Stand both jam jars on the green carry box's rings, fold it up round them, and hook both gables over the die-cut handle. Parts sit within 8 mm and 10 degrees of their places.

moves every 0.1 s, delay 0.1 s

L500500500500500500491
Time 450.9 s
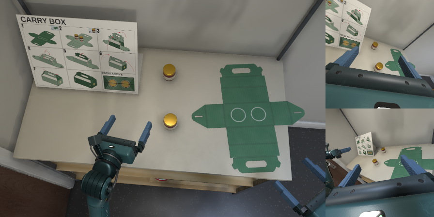C569 R584697280443518580582518554110e629749197 L474702319533531589593475474110e453748229

R505505500499499499500 L508502503500504500500
R513514501498496497500 L519506508499509501500
R523524502496494494500 L530509512499514502500
R531532503495492492500 L538511514499517503500
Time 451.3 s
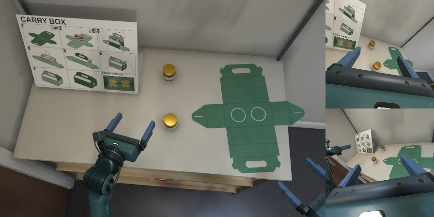C569 R587700280442521579581518555110e631749194 L477703321538532587592475469101e453747230

R535537502495490491500 L542512515499519503500
R537538502495490491500e518491486 L542513516499520503500
R537538502494490491500e515491492 L541512515499520503500
R536538503494490490500 L541512515500519503500
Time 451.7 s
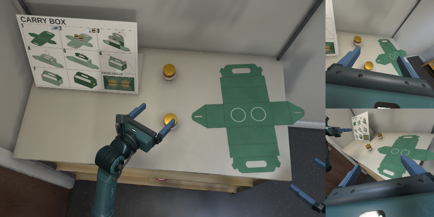C569 R602716281435535567574512566110e640745187 L496709328560536571579479443101e451745238

R537538503495491489500 L542512515500519502500
R537538502496491490500 L541513515500520502500
R533534501497492491500 L540513515500520503500
R526526501497494492500 L540512514501520503500
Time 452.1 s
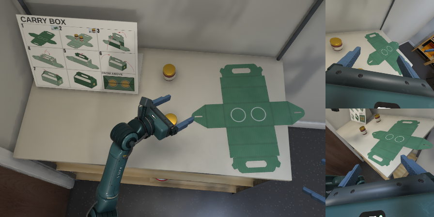C569 R618732282432549555566506575110e646740186 L514714334577539551561481423101e450741250

R516516501498496495500 L540512514501520503500e516491536
L540512514501519503500e522492536
R501502500 L537511514501518502500
R500500500 L532509512501516502500
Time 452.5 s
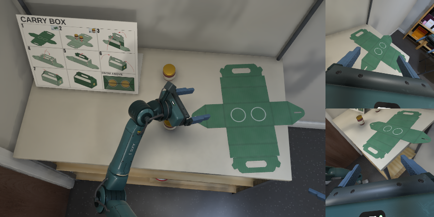C569 R624737283433554551562504578110e649738187 L528719340585542532541484410101e456737264

L521506507501511502500
L510502503
hold
hold
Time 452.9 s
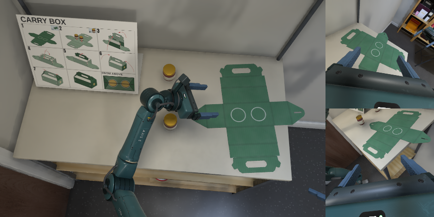C569 R624737283433554551562504578110e649738187 L538722343588544518526486405101e462734273

hold
B500499503
B501498510
B503496519
B504494529
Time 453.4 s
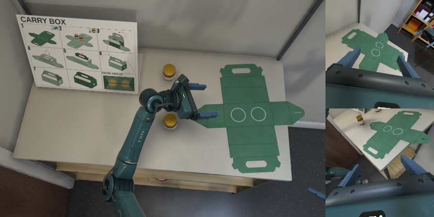C569 R623737284432554550562504579110e649738189 L536721343588544519528486405101e462734272

B505492539
B507490548
B508489556
B509487563
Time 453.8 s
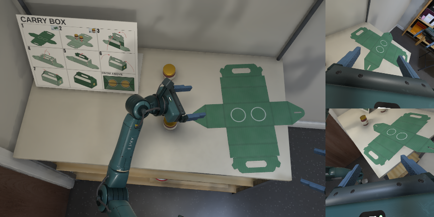C569 R616737293427554543553504585110e652738201 L523721342585544529538486408101e457734264

B510486569
B511485575
B511484578
B511484582
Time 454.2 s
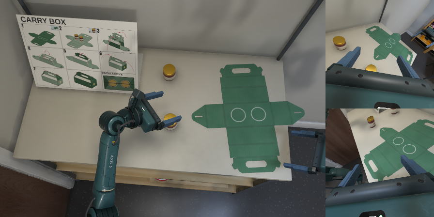C569 R601737307420554527535504594110e655738225 L500721338578544545555486418101e451734248

B512484583
B512483585
B512483583
B512484581
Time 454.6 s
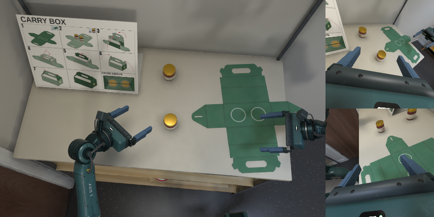C569 R579737320416554507511504599110e651738253 L474722326565544562573486433101e448734226

B511485577
B510485574
B510486569
B509487561
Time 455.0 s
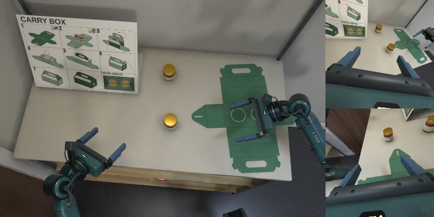C569 R556737328417554488488504599110e642738279 L453722309549544576587486452101e450734206

B507489554
B506491546
B505493537
B504494527
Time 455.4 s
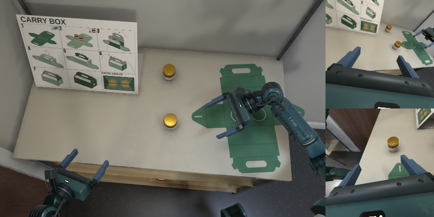C569 R539737329420554474472504596110e631738295 L440721294536544583593486467101e454734192

B502496518
B501498508
hold
hold
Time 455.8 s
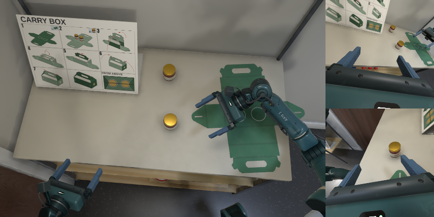C569 R533737330421554470467504594110e627738301 L436721288531544584595486472101e456734188

R507503506501503499500
R516507513502506498500
R526512521502510497500
R532515526502512496500
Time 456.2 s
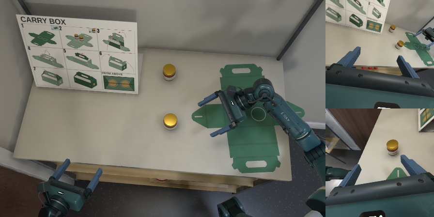C569 R536739332421555474471503596110e630738300 L436722289531544584595486472101e456734188

R535519527503513496500
R533521525503512496500e521500487
R526521519502510496500
R517517513501507497500
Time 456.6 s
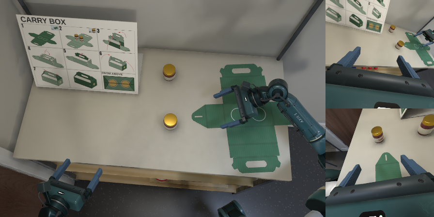C569 R550746343421560490488501599110e640737295 L436721289531544584595486472101e456734188

R508510507
hold
R500501500
hold
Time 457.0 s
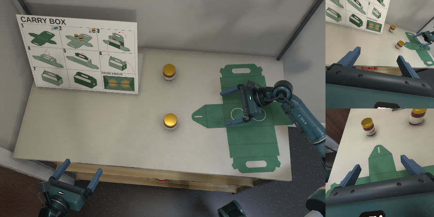C569 R554751346422562495494500600110e643737293 L436721289531544584595486472101e456734188

R500500500
hold
R499506499
R497517498
R495525497500501500500
R495526497
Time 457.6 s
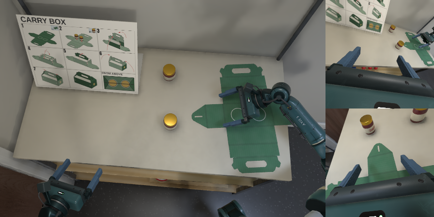C569 R553755346422562495494500600110e642738292 L436721289531544584595486472101e456734188

R497523498
R498518498
R500512499
hold
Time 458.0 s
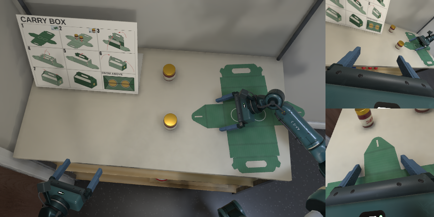C569 R552764345422562496495500600110e641740289 L436721289531544584595486472101e456734188

hold
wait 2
R500501501499500499486
hold
hold
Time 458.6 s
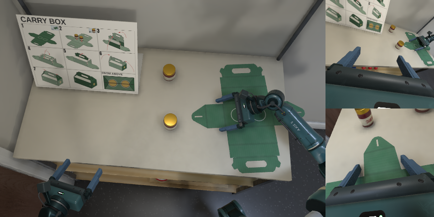C569 R552764345421562497495499600110e641741289 L436721288531544584595486472101e456734188

hold
R500501498
R496501494
R491501489499498500500
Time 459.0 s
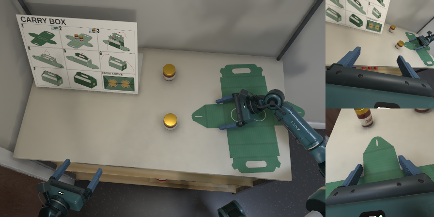C569 R552764345422562497495499600099e641741289 L436721289531544584595486472101e456734188

R483501481499497500500e492507496
R477501475500496500500
R473501470500495500500
R472501468499494500500
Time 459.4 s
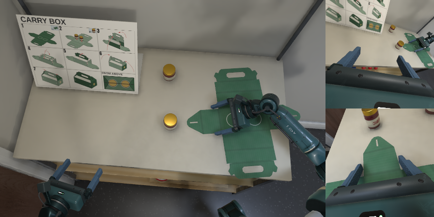C569 R546764338422562494492499600099e639743288 L436722289531544584595486472101e456734188

R471500467499494500500
R471501467500494500500
R473501469500495500500e484509495
R476500472499496500500e484508494
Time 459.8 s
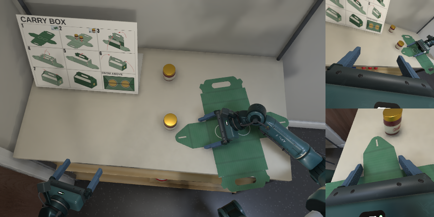C569 R534764325423562487483499599099e634745287 L436721289531544584595486472101e456734188

R480500478499496500500
R486500485
R493500493
R498500497500499500500
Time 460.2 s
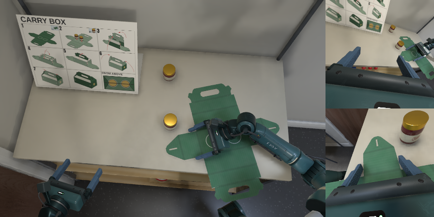C569 R526764316424562483479500598099e628748285 L436721289531544584595486472101e456734188

R500500500
hold
hold
hold
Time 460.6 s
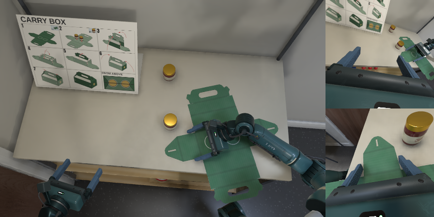C569 R525764315424562482478500597099e628748285 L436721289531544584595486472101e456734188

R500500501500500500511 L509504506500502501489
R501498501 L520508513499505502500
R503489501 L531512521498507502500
R506477502 L538514525498509503500
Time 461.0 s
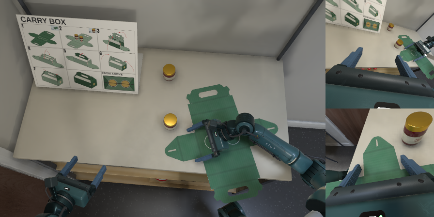C569 R526764315424562482478500597110e628748286 L442724292534545583594487468090e457735189

R509464503500501500500 L542516527498510504500e509507523
R510455507500502500480 L543516528499510504500
R506456519500505501500 L543517528499510504500
R499464531500510501500 L542517528499510504500
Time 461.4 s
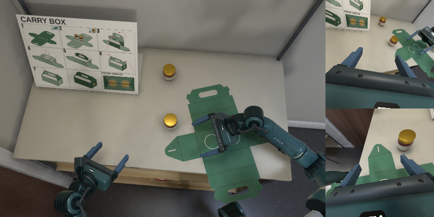C569 R529748317423562484480500598104e630745290 L459730304543549576589491455090e460737198

R492479542499514501500e483495514 L541517527499509504500
R486491549500517501500e478498511 L541517527499509504500
R484498552500518502500e477498510 L541516527499509504500
R484499552500518502500e477497510 L541516527499510504500
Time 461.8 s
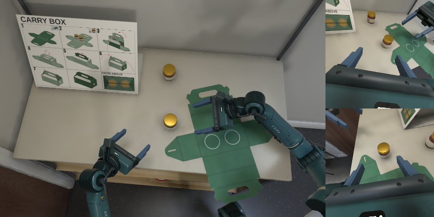C569 R525740335421561500501500600090e624742297 L477738316550553569582496444090e464738209

R484499552501518502500e476496510 L541516527499510504500
R484500552501518501500e474494510 L539517526499509504500
R485502552501519501500e473493509 L533514522500507503500
R485504552501519501500e472493508 L525510516500505502500
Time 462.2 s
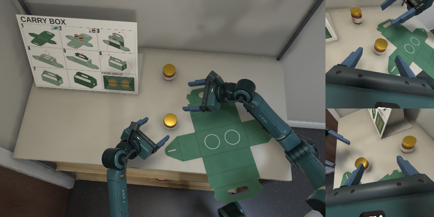C569 R519740357422559521526501597090e614740301 L493745327556557560574499433090e470738222

R485509551502518501500 L513505508500503501500
R485512549502517501500
R488513541502515501500
R492511530501511501500 L500500500
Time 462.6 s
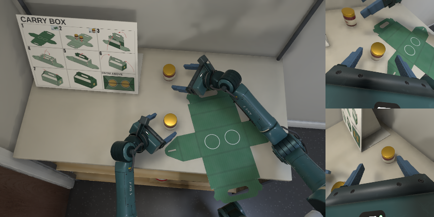C569 R513743378429557540549500587090e602736305 L498747330557558558571500430090e474737226

R496507516501506500500
hold
hold
hold
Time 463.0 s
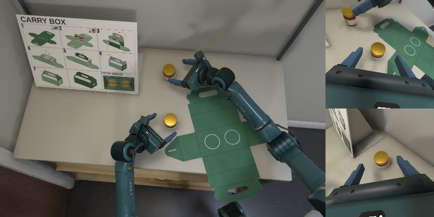C569 R511745385432557546556500583090e597734306 L498747330557558558571500430090e474737226

R500501500
hold
R499501501
hold
hold
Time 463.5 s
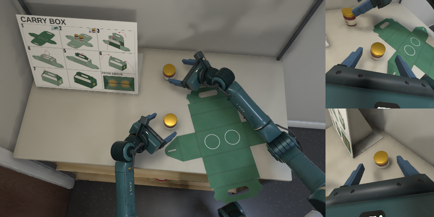C569 R511746385432557546556500583090e597734306 L498747330557558558571500430090e474737226

hold
R496508504500501500488 L504508505500500500488
R490517508 L508516510
R485524511500500500500 L512524515
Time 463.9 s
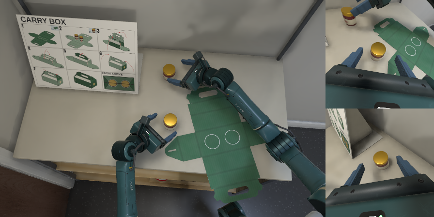C569 R510748386432557547556500583084e596734306 L499749331557558558571500430084e474737227

R483526513 L513527517
R484524513 L514525516
R486518511 L512519514
R489513509 L509513511
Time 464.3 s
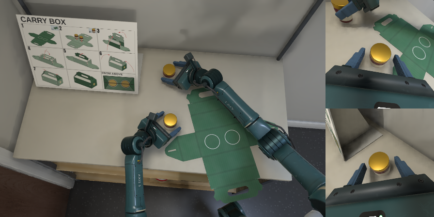C569 R503758391432557546556500583078e588730307 L505759338558558558571500430078e480737231

R490510507 L508510509
R494506504 L505506505
R498502501
L500500500
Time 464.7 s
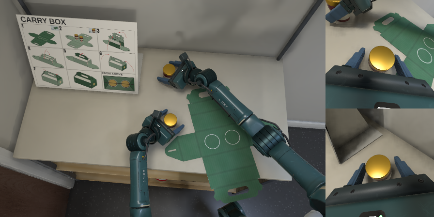C569 R500762394432557546556500583078e582725309 L508763341557558558571500430078e483736234

R500500499500500500462 L500500500500500500462
R500500500
hold
hold
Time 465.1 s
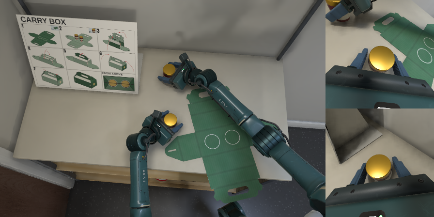C569 R500762393432557546556500583063e582725309 L508763341557558558571500430060e483736234

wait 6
R500499500
hold
hold
R502487499 L498489498e499500499
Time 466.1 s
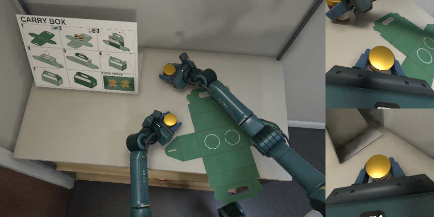C569 R500762394432557546556500583051e582725309 L508763341557558558571500430051e483737234

R505473497 L497476496e496499499
R510460492500499500500 L498461493
R515456486500497500500e520510500 L503455488500502500500
R524466475500495500500 L518464480500505500500
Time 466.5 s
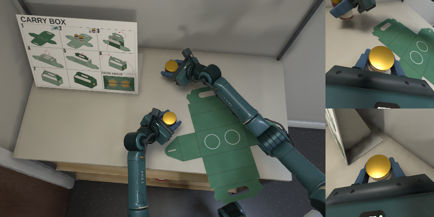C569 R503750391432557546556500583051e587727309 L507752339557558558571500430051e481736234

R532482466500492500500 L533480474500507500500
R537494460499490501500 L543492471500509500500
R537498459499490501500 L545498471500509500500e510513489
R537500457499490500500 L545503470500509500500e513514489
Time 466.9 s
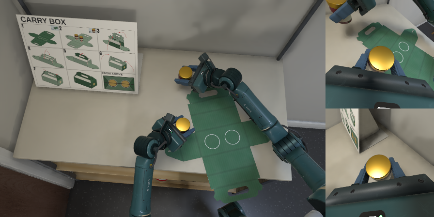C569 R514742379428557539548500588051e602735306 L518744330562558553565500424051e480738230

R537500457500489500500 L543506472500509499500
R537500458500489500500e544511480 L535510477500507499500
R538501458499489500500 L525512484500505500500
R538501458499490500500 L513508491500503500500
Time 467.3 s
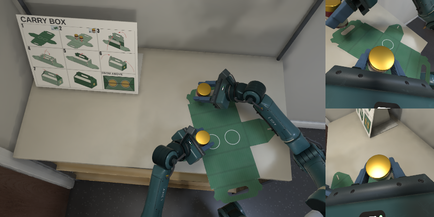C569 R532742359422557527533499595051e622741298 L537747318568558545555500416051e484744225

R538501458499490501500
R538503458499490501500e544499472
R538507459500490500500e540498468
R537514459500490500500
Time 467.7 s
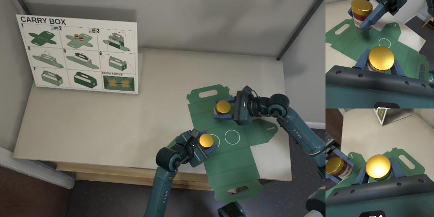C569 R547743341419557516519500598051e640742288 L539749316569558544553500415051e486745224

R535520461500490500500
R529520468499492500500
R521516477499494500500
R512509488
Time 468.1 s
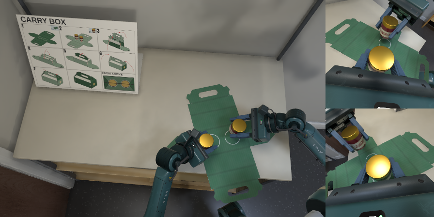C569 R560750326418557505507500600051e655740273 L539749316569558544553500415051e485745224

R504504496
hold
R500500500
R500501500
R496507499500499500500
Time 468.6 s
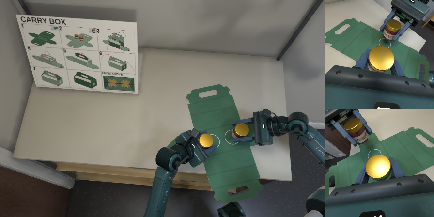C569 R562752324418557504505500600051e657739270 L539749316569558544553500415051e485745224

R492514499500498500500
R491516500
R492515499501499501500
R495513499
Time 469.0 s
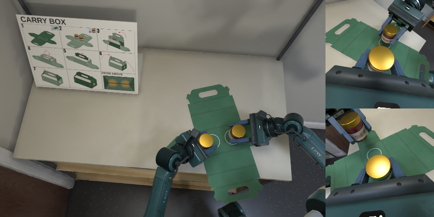C569 R559757324418557502503500600051e655741270 L539749316569558544553500415051e485745224

R498511499500500500516e495505496
R500506500
hold
hold
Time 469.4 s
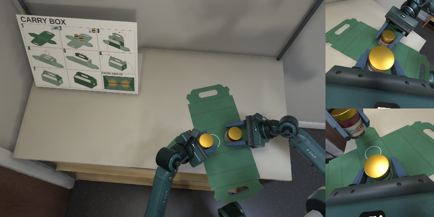C569 R558761324418557502503500600064e654743268 L539749316569558544553500415051e485745224

hold
hold
R506489500
R512477500
R519465500
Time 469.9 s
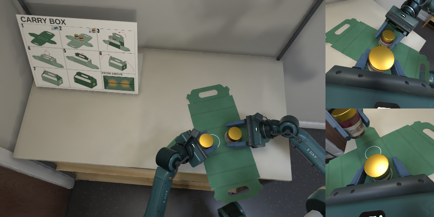C569 R559760324418557502503500600067e654742269 L539749316569558544553500415051e485745224

R521459503500499500490
R510467516499497497500
R494481531499495494500
R482495542499494492500e475490556
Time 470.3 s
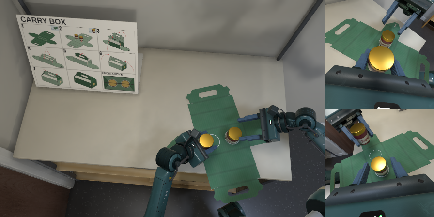C569 R566745326419558501501500600057e660735274 L539749316569558544553500415051e485745224

R477502545499494492500e464493553 L501500501
R475504546499494492500e457493550 L508502505
R474505546500494491500 L515507510
R475506546500493491500 L520514513
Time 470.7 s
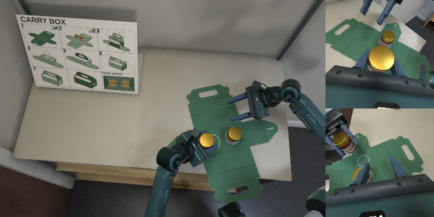C569 R557745344426567493492503600057e646732297 L540749317569558544553500415051e486745225

R475508545500493491500 L520520513
R477516542500494492500 L515522510
R479525537501495493500 L509520506500500500500
R484529528501496494500 L504516502
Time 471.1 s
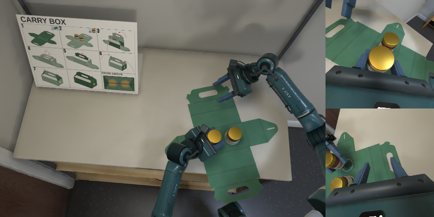C569 R547748364436575485483505598057e625725313 L548757322569558543553500415051e492745228

R489526519501497496500 L501512500500500500517
R495516509 L500507500
hold
R500502500
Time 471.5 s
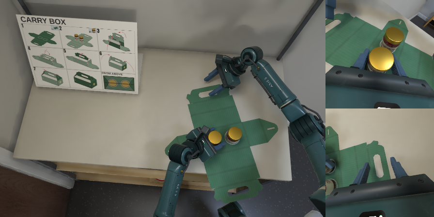C569 R543758372441579483479506598057e612720317 L549762323569558543553500415056e493745228

hold
hold
hold
hold
L495489497e498500499
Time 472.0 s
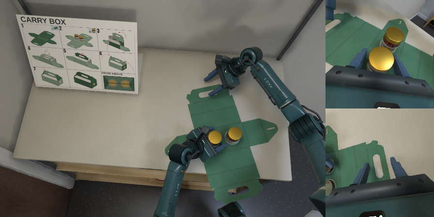C569 R542758372441579483479505598057e612721317 L549762323569558543553500415068e493746228

L490477494e493499499
L485465491e487496500
L484459488500501500506e484494501
L488463478502503502500
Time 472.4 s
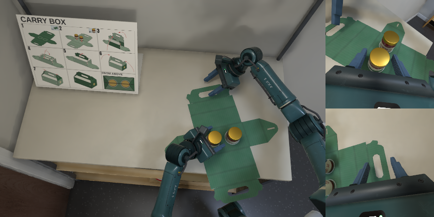C569 R542758372441579483479505598057e613721317 L546754321569558543553500415068e490745227

L496473468504505503500
L504487458506507504500
L511499452507509505500
L514505448508510506500e493512466
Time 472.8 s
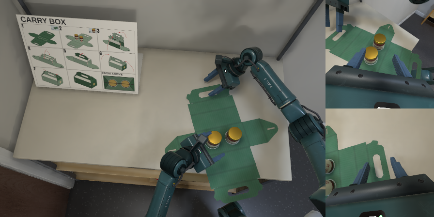C569 R542758372441579483479505598057e613721317 L543742308569558542548507412074e484745222

L515505447509510506500e494511464
L515505448509510505500e494509463
L514506449509510504500e494506462
L513515453508509504500
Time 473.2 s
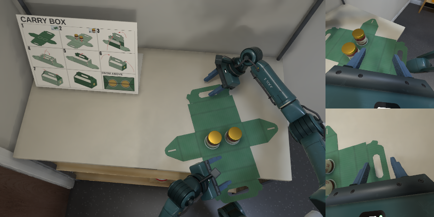C569 R542758372441579483479505598057e613721317 L549744287570559540534522409074e481750207

L512524459507508503500
L509527469505506502500
L506524479503504501500
L503515490502502501500
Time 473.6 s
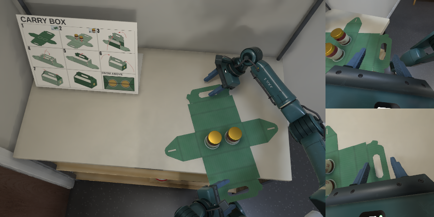C569 R542758372441579483479505598057e613721317 L554752270571558539523533408074e479751190

hold
hold
L500500500
R500502500 L500501500
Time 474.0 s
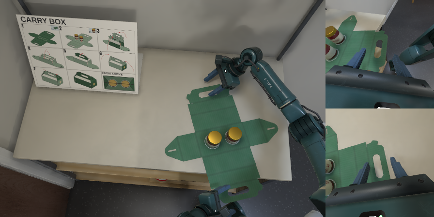C569 R542758372441579483480505598057e613721317 L555756267572558538521534409074e478751186

R502509500500501500500 L500510501
R504517499500502500500 L500520503
R504518499 L500525503
R502514500500501500500 L499524502
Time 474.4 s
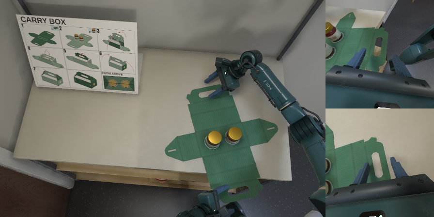C569 R543763372440579484481505598057e613722316 L555761268572558538521534408074e479751185

R500508500 L499515501
hold
L500501501
R500506499
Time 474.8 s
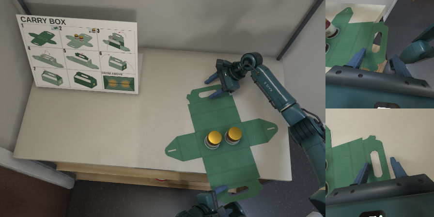C569 R544764372440578485482504598057e614723316 L554766268572558538521535409074e479751183

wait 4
L500499502
hold
hold
hold
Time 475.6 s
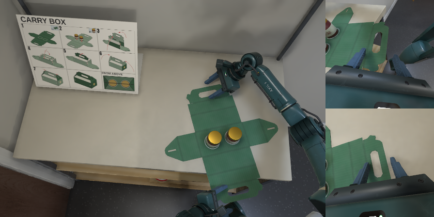C569 R544764372440578486482504598057e614723316 L554766268572558538521535409074e479751183

R500503497
R501501495
R501501493
R501500492
R501498494
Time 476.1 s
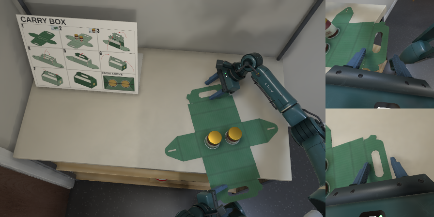C569 R544764371440579486482504598058e615724315 L554766268572558538521534408074e479751183

R501495496
R500489497e501501499
R500487498500500500497
R499499502500500500497
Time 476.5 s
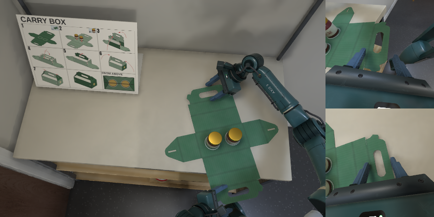C569 R544762369440579485482505598058e617725314 L554766268572558538521534408074e479751183

R499513505
R500513500
R501505494
R502499493
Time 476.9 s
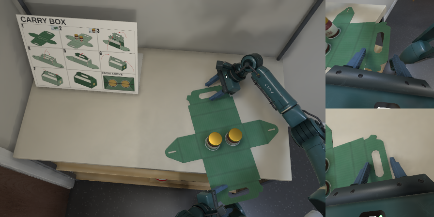C569 R544764370440579485482505598055e615725314 L554766268572558538521534408074e479751183

R501496495
R501491497498500499500
R501487496496500499500
R501482495495500499500
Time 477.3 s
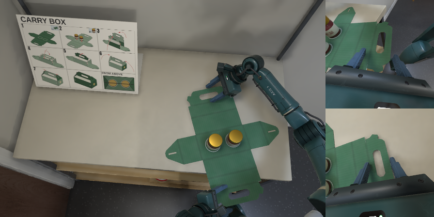C569 R545763367441579484482506598055e618725314 L554766268572558538521534408074e479751183

R501478493495500499500
R502474490
R503472487
R504473484502500501500
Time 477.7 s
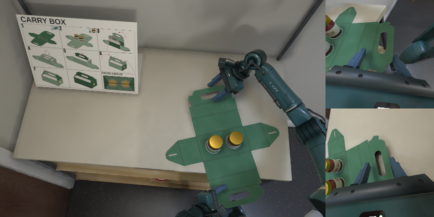C569 R545755365442579480482512598055e619723315 L554766268572558538521534408074e479751183

R504476482503500501500
R503484486503500501500 L499498500498500499500
R502492492502500501500e506504496 L499496501496500499500
R500497496502500501500 L499494502495500499500
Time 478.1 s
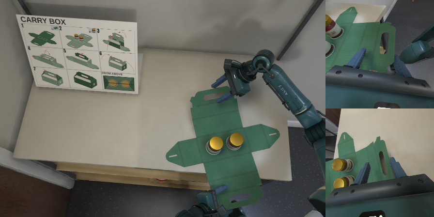C569 R547744358441579483482508598055e626723314 L554766268572558537521533408075e479751184

R500498497502499500500 L499493503495500499500
R500498497502499500500 L499491504494499499500
R500498497502500500500 L499490504493499499500
R500499498502500501500 L500489504493500498500
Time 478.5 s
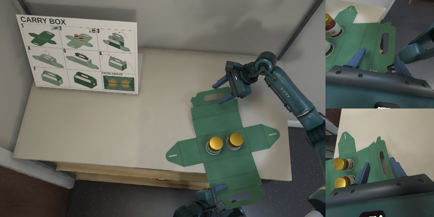C569 R547742357441579486482504598055e627724313 L554763269573560533522525406075e479751188

R500499498 L499488504493500498500e503501514
R501499498502500500500 L498486506492500498500
R501500498502500500500 L498483507491499498500
R500500499 L498480510492499498500
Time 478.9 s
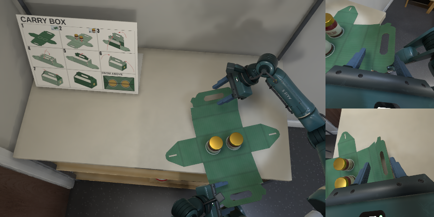C569 R547742356440579487482502598055e628724312 L554759270575561527522515404075e479751194

R500499499 L498479512493500499500
R500499498 L497481513494500499500
R500499498 L497485514495500499500
R500499498500500501500 L497487514
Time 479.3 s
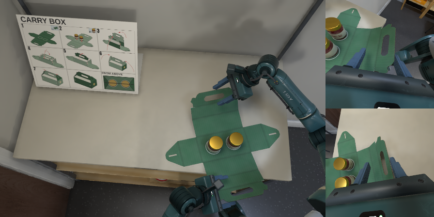C569 R547741355440579489482500598055e629725312 L553750274576562519522502403075e479749205

R501499498500500502500 L497490513
L498494508
R500500499
R500500499
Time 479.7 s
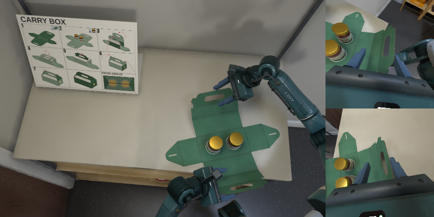C569 R547741355439578489482499598055e630725311 L552745279577562517522500402075e479748211

hold
R500499497499499501500 L499499501500500500489
R502489488496499502500 L498492506502500501500
R505477478493500503500 L497484511504500501477
R508471468493500504500 L496479514504500501500
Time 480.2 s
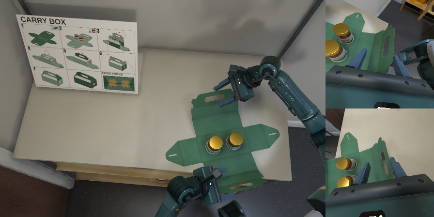C569 R548740354438578488481500598055e631725311 L552745279577562517522500402070e479747212

R509473463494499505490 L495479515503500501484
R509479462496499505500e519506487 L495481516e502491520
R508485465499499506481 L495484516500500500486
R507492470502499506500 L496487515499500500500
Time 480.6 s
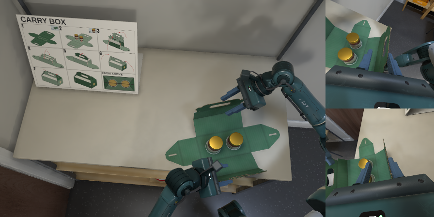C569 R551728338433572481480508598045e638726307 L550736286576562520522505403040e478743220

R506498476503499506484 L496489515498500500486
R503503491503499504500 L497492513497500500500
R499507505503499502484 L498495511496500499487
R497509513502500501500 L499497508
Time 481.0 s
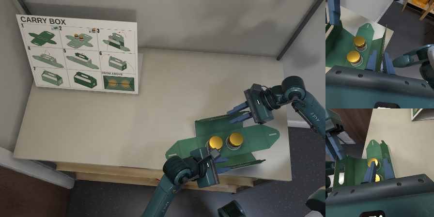C569 R554727328428567483479502598021e646728301 L548731292576563519522503402018e479740227

R497509512 L499499504
R498506508
hold
hold
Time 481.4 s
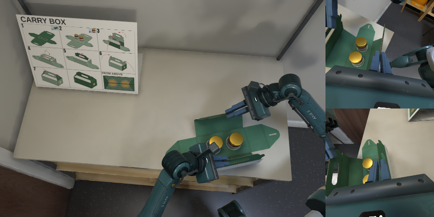C569 R553730333427567484479500598007e644729301 L548730294576562517522500402005e479739229

R500500500500500500493 L500500501500500500494
hold
hold
hold
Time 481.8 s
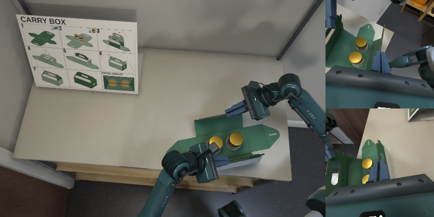C569 R553730333427567484479500598003e644729301 L548730294576562517521500402001e479738229

R501502497 L499501502501499501500
R503505487 L497500511508499502500
R505508476 L495500520515500504500
R507511471e515507481 L494501525519500505500
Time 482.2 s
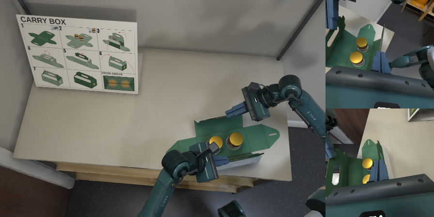C569 R553730331427567485479499598002e645729300 L547730295576562519522503402001e479738229

R506512473e513507481 L494503525520499505500
R505512479e510506484 L495505521520499505500
R504511485 L496506516518499504514
R502508492 L497504512511499503500
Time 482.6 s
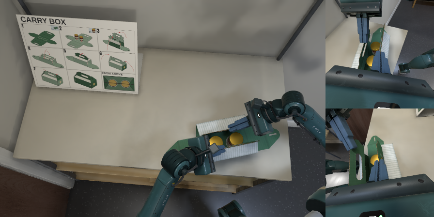C569 R555735321427567485479499598001e651732292 L545730305572559535520531407001e478738229

R501503498 L498500510504499502526
L498498509
L498498509498500499526
L498498510493500498500
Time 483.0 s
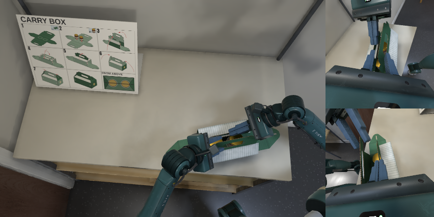C569 R555737319427567484479500598000e652733290 L544731309570558542520540411031e478738229

L498500510489500498518
L499500506492500499500
hold
L500500500
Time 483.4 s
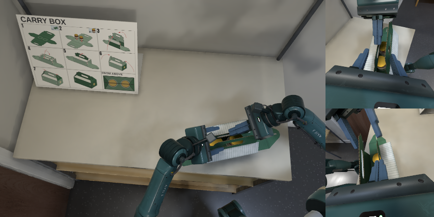C569 R555737319427567484479500598000e652733290 L543730313572560535521530407058e479735234

L500501501499500499500
L500508502492500498500
L500514503485500497500e508497509
L500519504481500496500e510497511
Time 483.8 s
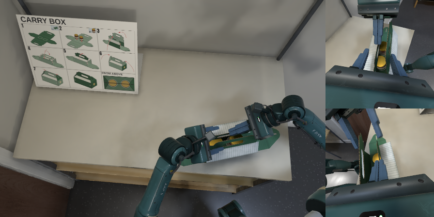C569 R555737319427567484479500598000e652733290 L543731313573561532521524405058e480735234

R501501500500500499510 L499520504482500496500e509496510
L499514502488500498500
hold
hold
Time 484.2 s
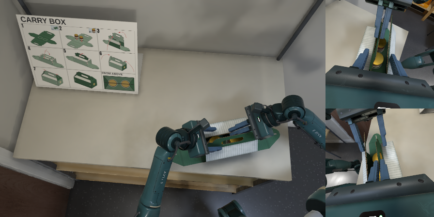C569 R556737319427567484479500598010e652732290 L543739314576563517522500402058e483733238

hold
hold
R500498500
R500487500 L500501501
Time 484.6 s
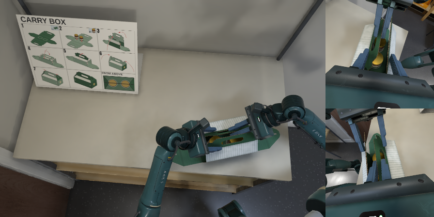C569 R556737319428567484479500598010e652732291 L543739314576563517522500402058e483733238

R501474501 L499502501500500500460
R510465503 L500502501500500500460
R522465504500500499520 L500502501500500500460
R535482506501500494500 L500502500500500500490
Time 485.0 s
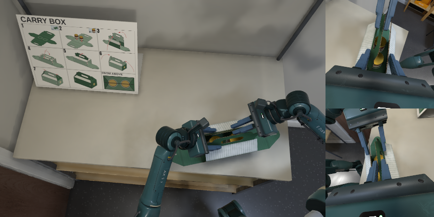C569 R556730319428567484479500598010e652729294 L543739315576563517522500402051e483733238

R543503508503500488500e521484493 L500501500500500500490
R544517508503500484500 L500502500500500500490
R541522507503500482500 L500502500500500500490
R540524506504500481500 L500502500500500500490
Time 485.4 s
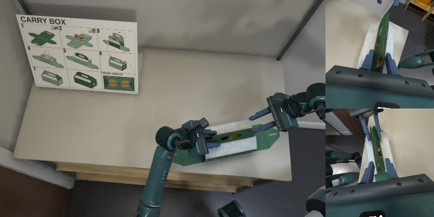C569 R573726322438578487479500598030e661721293 L543740315576563517522500402028e483733238

R540523506504500481500 L500503500500500500490
R541523506504500481500 L500505500500500500491
R540523506504500481500 L500509500
R540526506504500481500e514481493 L500512500
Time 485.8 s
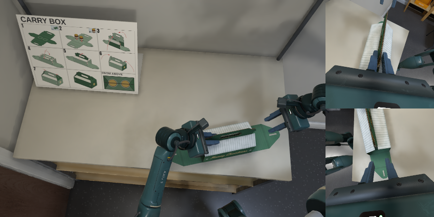C569 R588734324458590491479500598030e667715289 L543740315576563517522500402013e483734238

R539530506504500481500e514481493 L500516499
R538538507504500481500e510489492 L500517499
R534542506504500482500 L501517500
R528538505503499485500 L500514500500500501503
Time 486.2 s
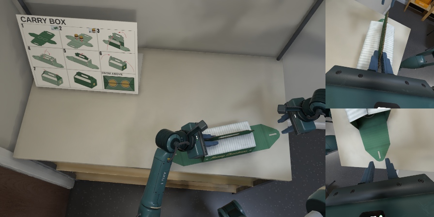C569 R606748327487599497479500598030e673709286 L543746315576562517522500402010e484736236

R521530504502500489500 L501511500
R511516502501500494500 L501507500500500500495
R504505501
R500500501
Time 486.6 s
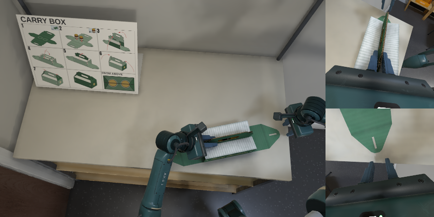C569 R615760329503600500479500598030e674708285 L543749315576563517522500402013e484736235

L501502500500500501495
hold
R500500500
hold
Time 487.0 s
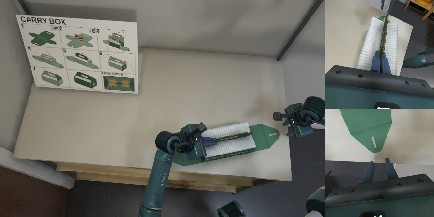C569 R615761329503600501479500598030e674708285 L543749315576562517522500402003e484737235

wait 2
R498508499
R496516498
R497517498
R499512499
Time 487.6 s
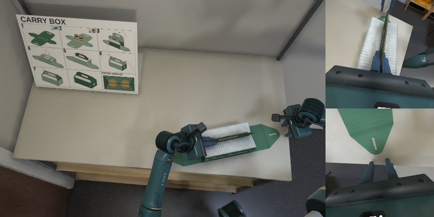C569 R614764329503600500479500598030e673709285 L543749315576562517522500402003e484737235

R500507500500499500500
hold
hold
R494503499 L500499500
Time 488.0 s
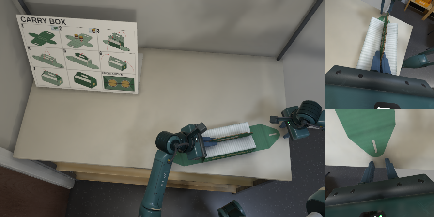C569 R614766329503600501478500598030e673709285 L543749315576562517522501402003e484737235

R489501498 L500496500
R486501497
R489500497 L501499500
R494498498
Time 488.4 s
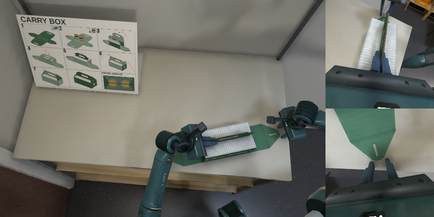C569 R612766328504600501478500598030e672710287 L543748315576562517522500402003e484736235

R496496499
R496492499500500503500
R496489499499500506500
R495486499498500508500
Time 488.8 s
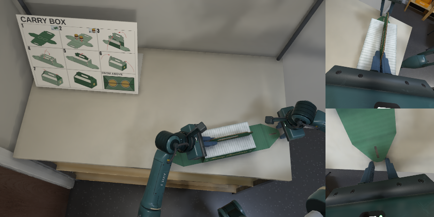C569 R610765328504600501478500598031e671710288 L543748314576562517522500402003e484736235

R494485499498500510500
R493484499498500510500
R495488499498500509500
R507504501500500500500
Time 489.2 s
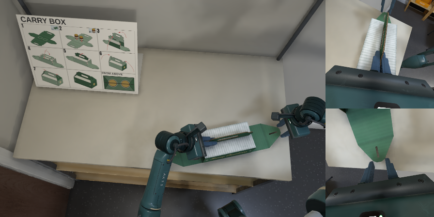C569 R608758327492600498478500598031e673710284 L542748314576562517522500402003e484736235

R519521504502500490483
R516524504503499488500
R506517502502500491500
R496507499501500495500
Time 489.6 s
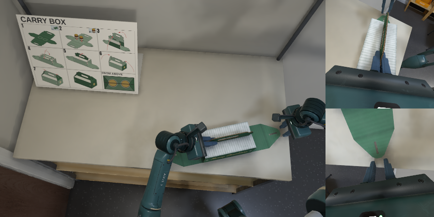C569 R612763328498600499478500598023e674709284 L543748314576562517522500402003e484736235

R491500498
R492491499
R494485499500500502500
R494482499500500504500
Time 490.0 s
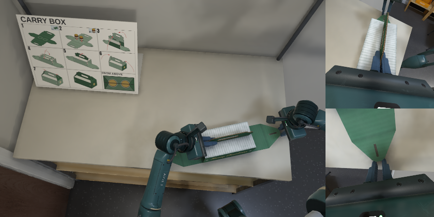C569 R611765328505600501478500598014e672708288 L543748314576562518522500402003e484736235

R494480499499500506500
R492477498497500510500
R490476498496500515500
R487478497496500517500
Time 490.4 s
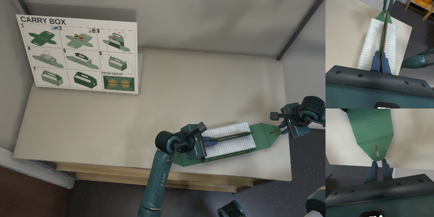C569 R609757327498600500478500598014e673707287 L543748314576562518522500402003e484736235

R485480497496500517500
R481483496496500517500
R480486496497500517500
R478488496497500517500
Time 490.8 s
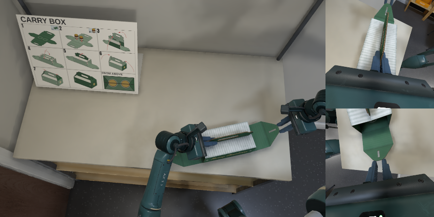C569 R602747326472596493478500598014e672714282 L543748314576562518522500402003e484736235

R478490496496500516500
R478493496496500516500
R478495495496500517500
R478497495496500517500e488523490
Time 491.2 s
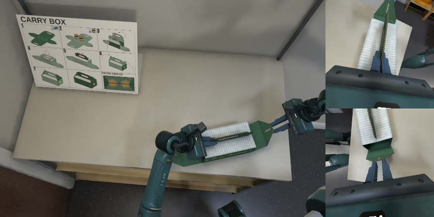C569 R593742324450586489478500597014e670720280 L543748314576562518522500402003e484736235

R480498496497499515500
R487499497498500510500
hold
hold
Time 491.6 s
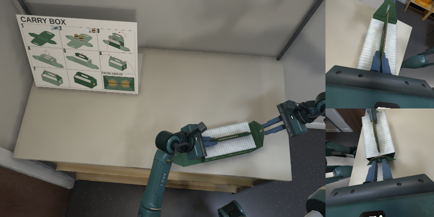C569 R585741322434573485477500597014e666728276 L543748314576562517522500402003e484736235

hold
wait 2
R501501500
hold
hold
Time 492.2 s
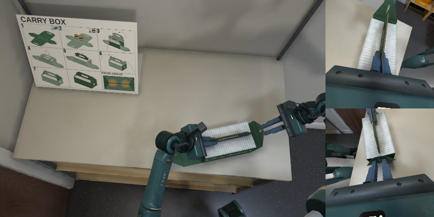C569 R585741322433573485478500597014e666728276 L543748314576562517522500402003e484736235

hold
R494500499499499506500
R488499498497499512500
R486499498497500512500
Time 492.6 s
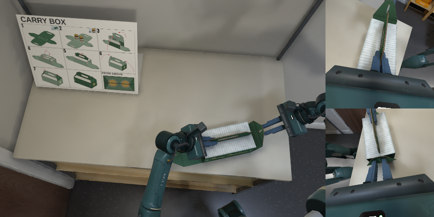C569 R585741322433572485478500597014e665729275 L543748314576562517522500402003e484736235

R486498498498500509500
R487499498499500505500
R488500498
R489500498
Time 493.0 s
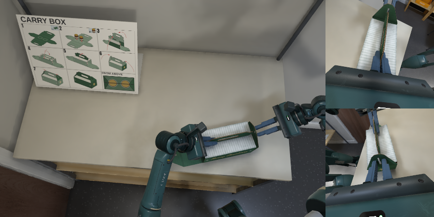C569 R579741321422560482477500597014e662734274 L543748314576562517522500402003e484736235

R489500497
R491500497 L502500499
hold
hold
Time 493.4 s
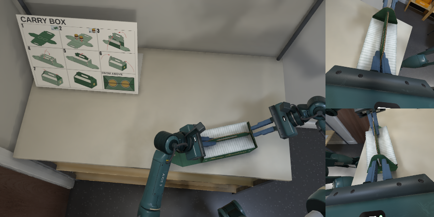C569 R576741321423561482478500597014e661734275 L542748314576562517522500402003e483736235

hold
R501500499
R507500500
R512500502
R513501503
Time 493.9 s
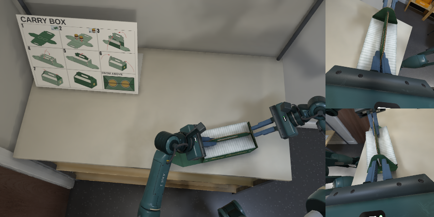C569 R576741321422561482477500597014e661734274 L542748314576562518522500403003e484736235

R509501502
hold
hold
hold
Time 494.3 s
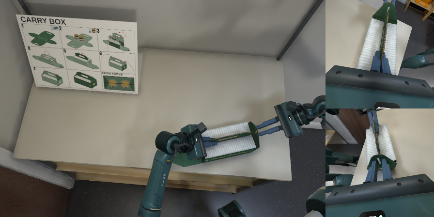C569 R581741321422560482477500597014e663733273 L543748314576562517522500402003e484736235

hold
L502501499
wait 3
R496500499
R492500498 L501501499
R490500498
R491500498 L501502499
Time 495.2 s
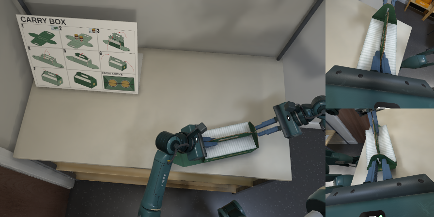C569 R579741321422560482477500597014e662733273 L543748314576562518522500402003e484736235

R491500498
R491500498
R494500499
hold
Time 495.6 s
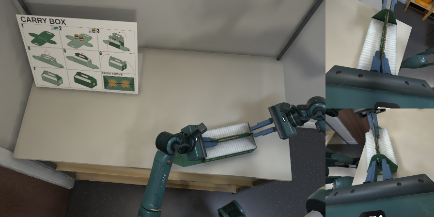C569 R575741320422560482477500597014e661734275 L543748314576562518522500402003e484737235

hold
L501501500499500501527
hold
L501501500
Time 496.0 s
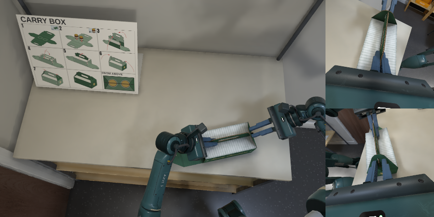C569 R575741320422560482477500597014e661734275 L543748314576562517522500402005e484737235

hold
hold
L500501500500500500500
R501501500 L499500500
R510502502 L493492498499500504500
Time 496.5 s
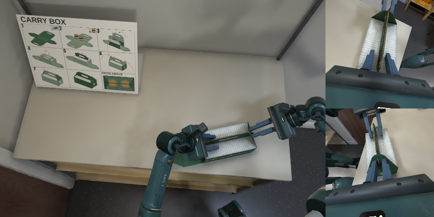C569 R575741320422560482477500597014e661734275 L543748314576563517522500402030e484736235

R520505504 L486482497498500508500
R520514504 L479476496498500513500
R512524502 L473478494497501516500
R504525500 L468488494496501517500e485479510
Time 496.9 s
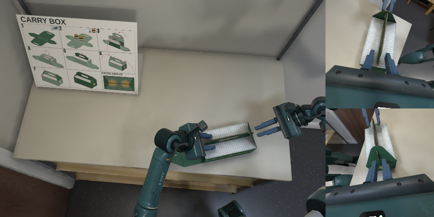C569 R581743321422560482477500597014e663734272 L538742313569571516522500403030e479732238

R499520499 L466499494496500518500e487483506
R495512499 L467506494496500518500
R493506499 L466508494496500518500
R495502499 L466509494495500518500e482479502
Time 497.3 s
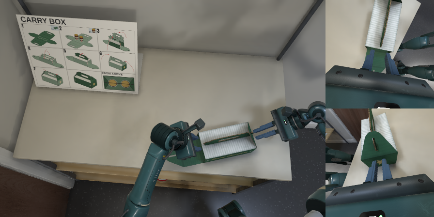C569 R581752321422560482477500597014e662736269 L524740310549587511522500402030e473724240

L466510494496501518500e481477501
L466515494496501519500e480476499
L466521493496500518500e485483497
L466531493496500517500
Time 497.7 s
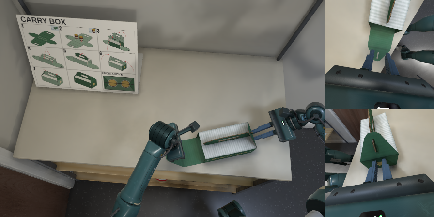C569 R580752321422560482477500597014e661736269 L510744307524597505521500402030e466715240

L469538493496500516500
L475537494497500514500
L482527496498500510500
L490515498499500506500
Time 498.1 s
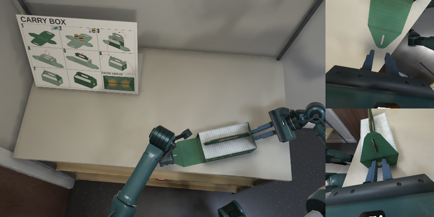C569 R580752321422560482477500597014e661736269 L497758304502600500521500402030e463714238

L496504500500500502500
L500500500
hold
L500501500
L500506499
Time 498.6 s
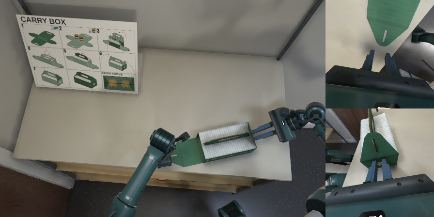C569 R580752321422560482477500597014e661736269 L495762304496600499521500402030e463715238

L500513498
L500514498
L500512499
hold
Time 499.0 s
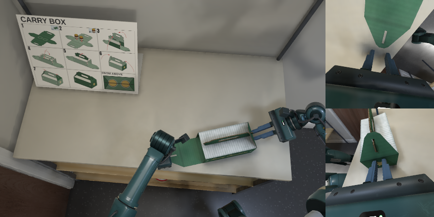C569 R580752321422560482477500597014e661736269 L495766303497600499521500402030e463716237

L500505499
hold
hold
L506503500
L511501502499499500500
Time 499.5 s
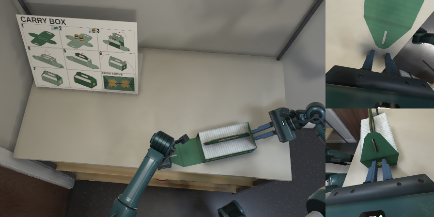C569 R580752321422560482477500597014e661736269 L495767303497600500521501402029e463716237

L514501502
L512500502
L507498501
L504496501
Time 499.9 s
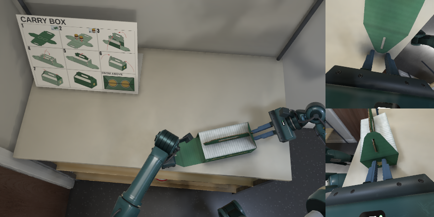C569 R580752321422560482477500597014e661736269 L498767304496600499522500403030e465717239

L503492501501500497500
L504488501502500495500
L505485501502500493500
L506484502502500491500
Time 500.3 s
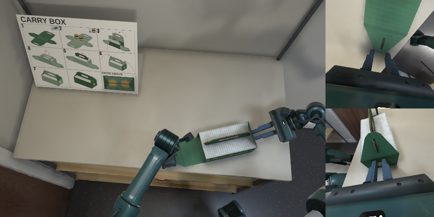C569 R580752321422560482477500597014e661736269 L499764304499600500522500403030e464716238

L508484502502501490500
L506487502502500491500
L493503499500500500500
L481520496498500509484
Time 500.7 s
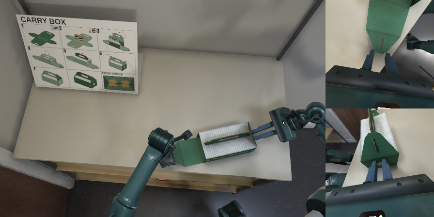C569 R580752321422560482477500597014e661736269 L501758305510600502522500402030e462715237

L484524496498500512500
L495517499498500509500
L505507501
L509500502500500502500
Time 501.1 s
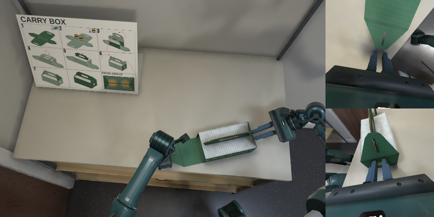C569 R580752321422560482477500597014e661736269 L496766303498600499522500402014e463716237

L508492502e505501504
L507485502
L507481501500500497500
L506479501501500494500
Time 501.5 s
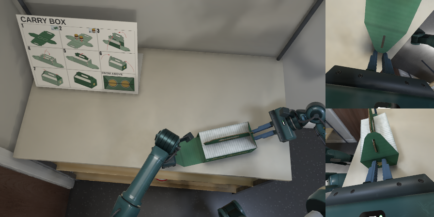C569 R580752321422560482477500597014e661736269 L498764304496600499522500403014e465716239

L507477502503500489500
L510475503504500485500
L514476503504501483500
L516480503503501483500
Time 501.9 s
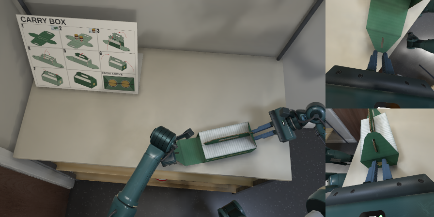C569 R580752321422560482477500597014e661736269 L502753305510599503522500403014e463714238

L518483504503500483500
L520485505503500483500
L521488505503500484500
L522491505504500484500
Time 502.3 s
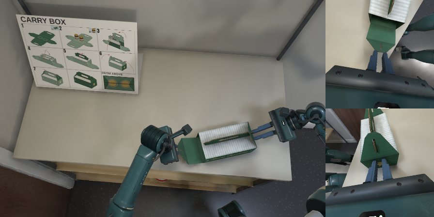C569 R580752321422560482477500597014e661736269 L508746306531595507522500402014e462716236

L522493505504500484500
L522494505504500483500
L521496505503500483500
L520498504503500485500
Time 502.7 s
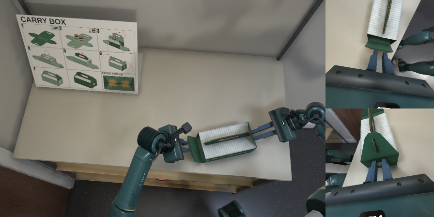C569 R580752321422560482477500597014e661736269 L518742309555583512521500402014e465721235

L513499502502500491500
L505500501501500496500
hold
hold
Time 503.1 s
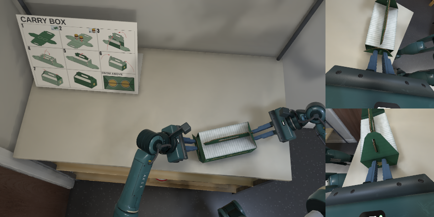C569 R580752321422560482477500597014e661736269 L524742310566574514521500402014e467725234

hold
hold
L500501499
L500501498
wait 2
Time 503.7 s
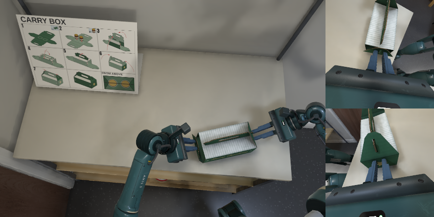C569 R580752321422560482477500597014e661736269 L524742310566574514521500402014e467725233

hold
L506499502501500494500
L512499503503500488500e510514496
L515499503503500488500
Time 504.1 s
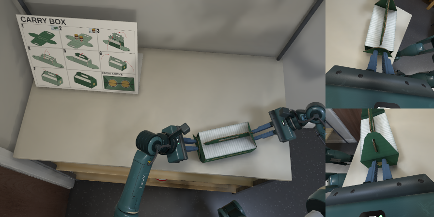C569 R580752321422560482477500597014e661736269 L525742310570570515521500402014e467726233

L514499503502500491500
L513499503501500495500
L512500502
L512501502
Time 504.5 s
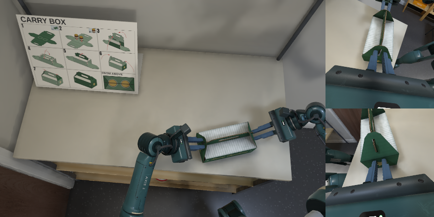C569 R580752321422560482477500597014e661736269 L531741311577561517521500402014e471730232

L511500502
hold
L503500501
hold
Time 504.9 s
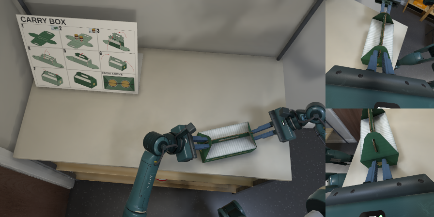C569 R580752321422560482477500597014e661736269 L534742312577561517521500402014e473731233

hold
L500500500
R501500501500500500540 L499499500500500500540
R508496502500500500540 L492496498500500500540
R515491504500500499540 L485491497500500501540
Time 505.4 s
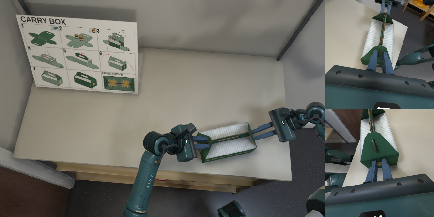C569 R580752321422560482477500597017e661736269 L534741312577561517521500402016e473731233

R516481504501500496540 L483481497499500505540
R514472504502500493540e509487512 L486472497498500508540
R511471503502500492536 L489472497498500508537
R508476502501500493500 L491478498499500506500
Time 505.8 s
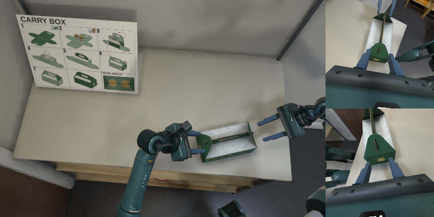C569 R586745322426565483477500597053e665732271 L528734310574566516521500402052e469726235

R504487501 L495487499499500504500
L499495500
R501500500
R500500500
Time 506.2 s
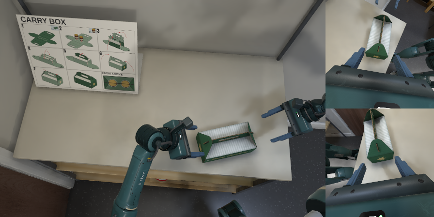C569 R588738323430569483477500597080e666728275 L526728310569571515522500402080e466721237

L500500500
hold
hold
hold
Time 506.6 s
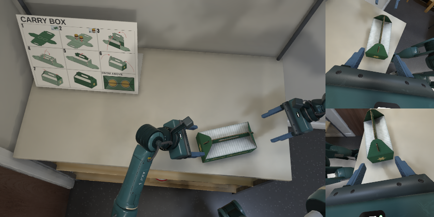C569 R588738323430569483477500597080e666728275 L526728310569571515522500402080e467721237

hold
hold
hold
hold
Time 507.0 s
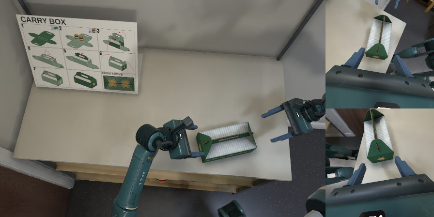C569 R588738323430569483477500597080e666728275 L526728310569571515522500402080e467721237

done
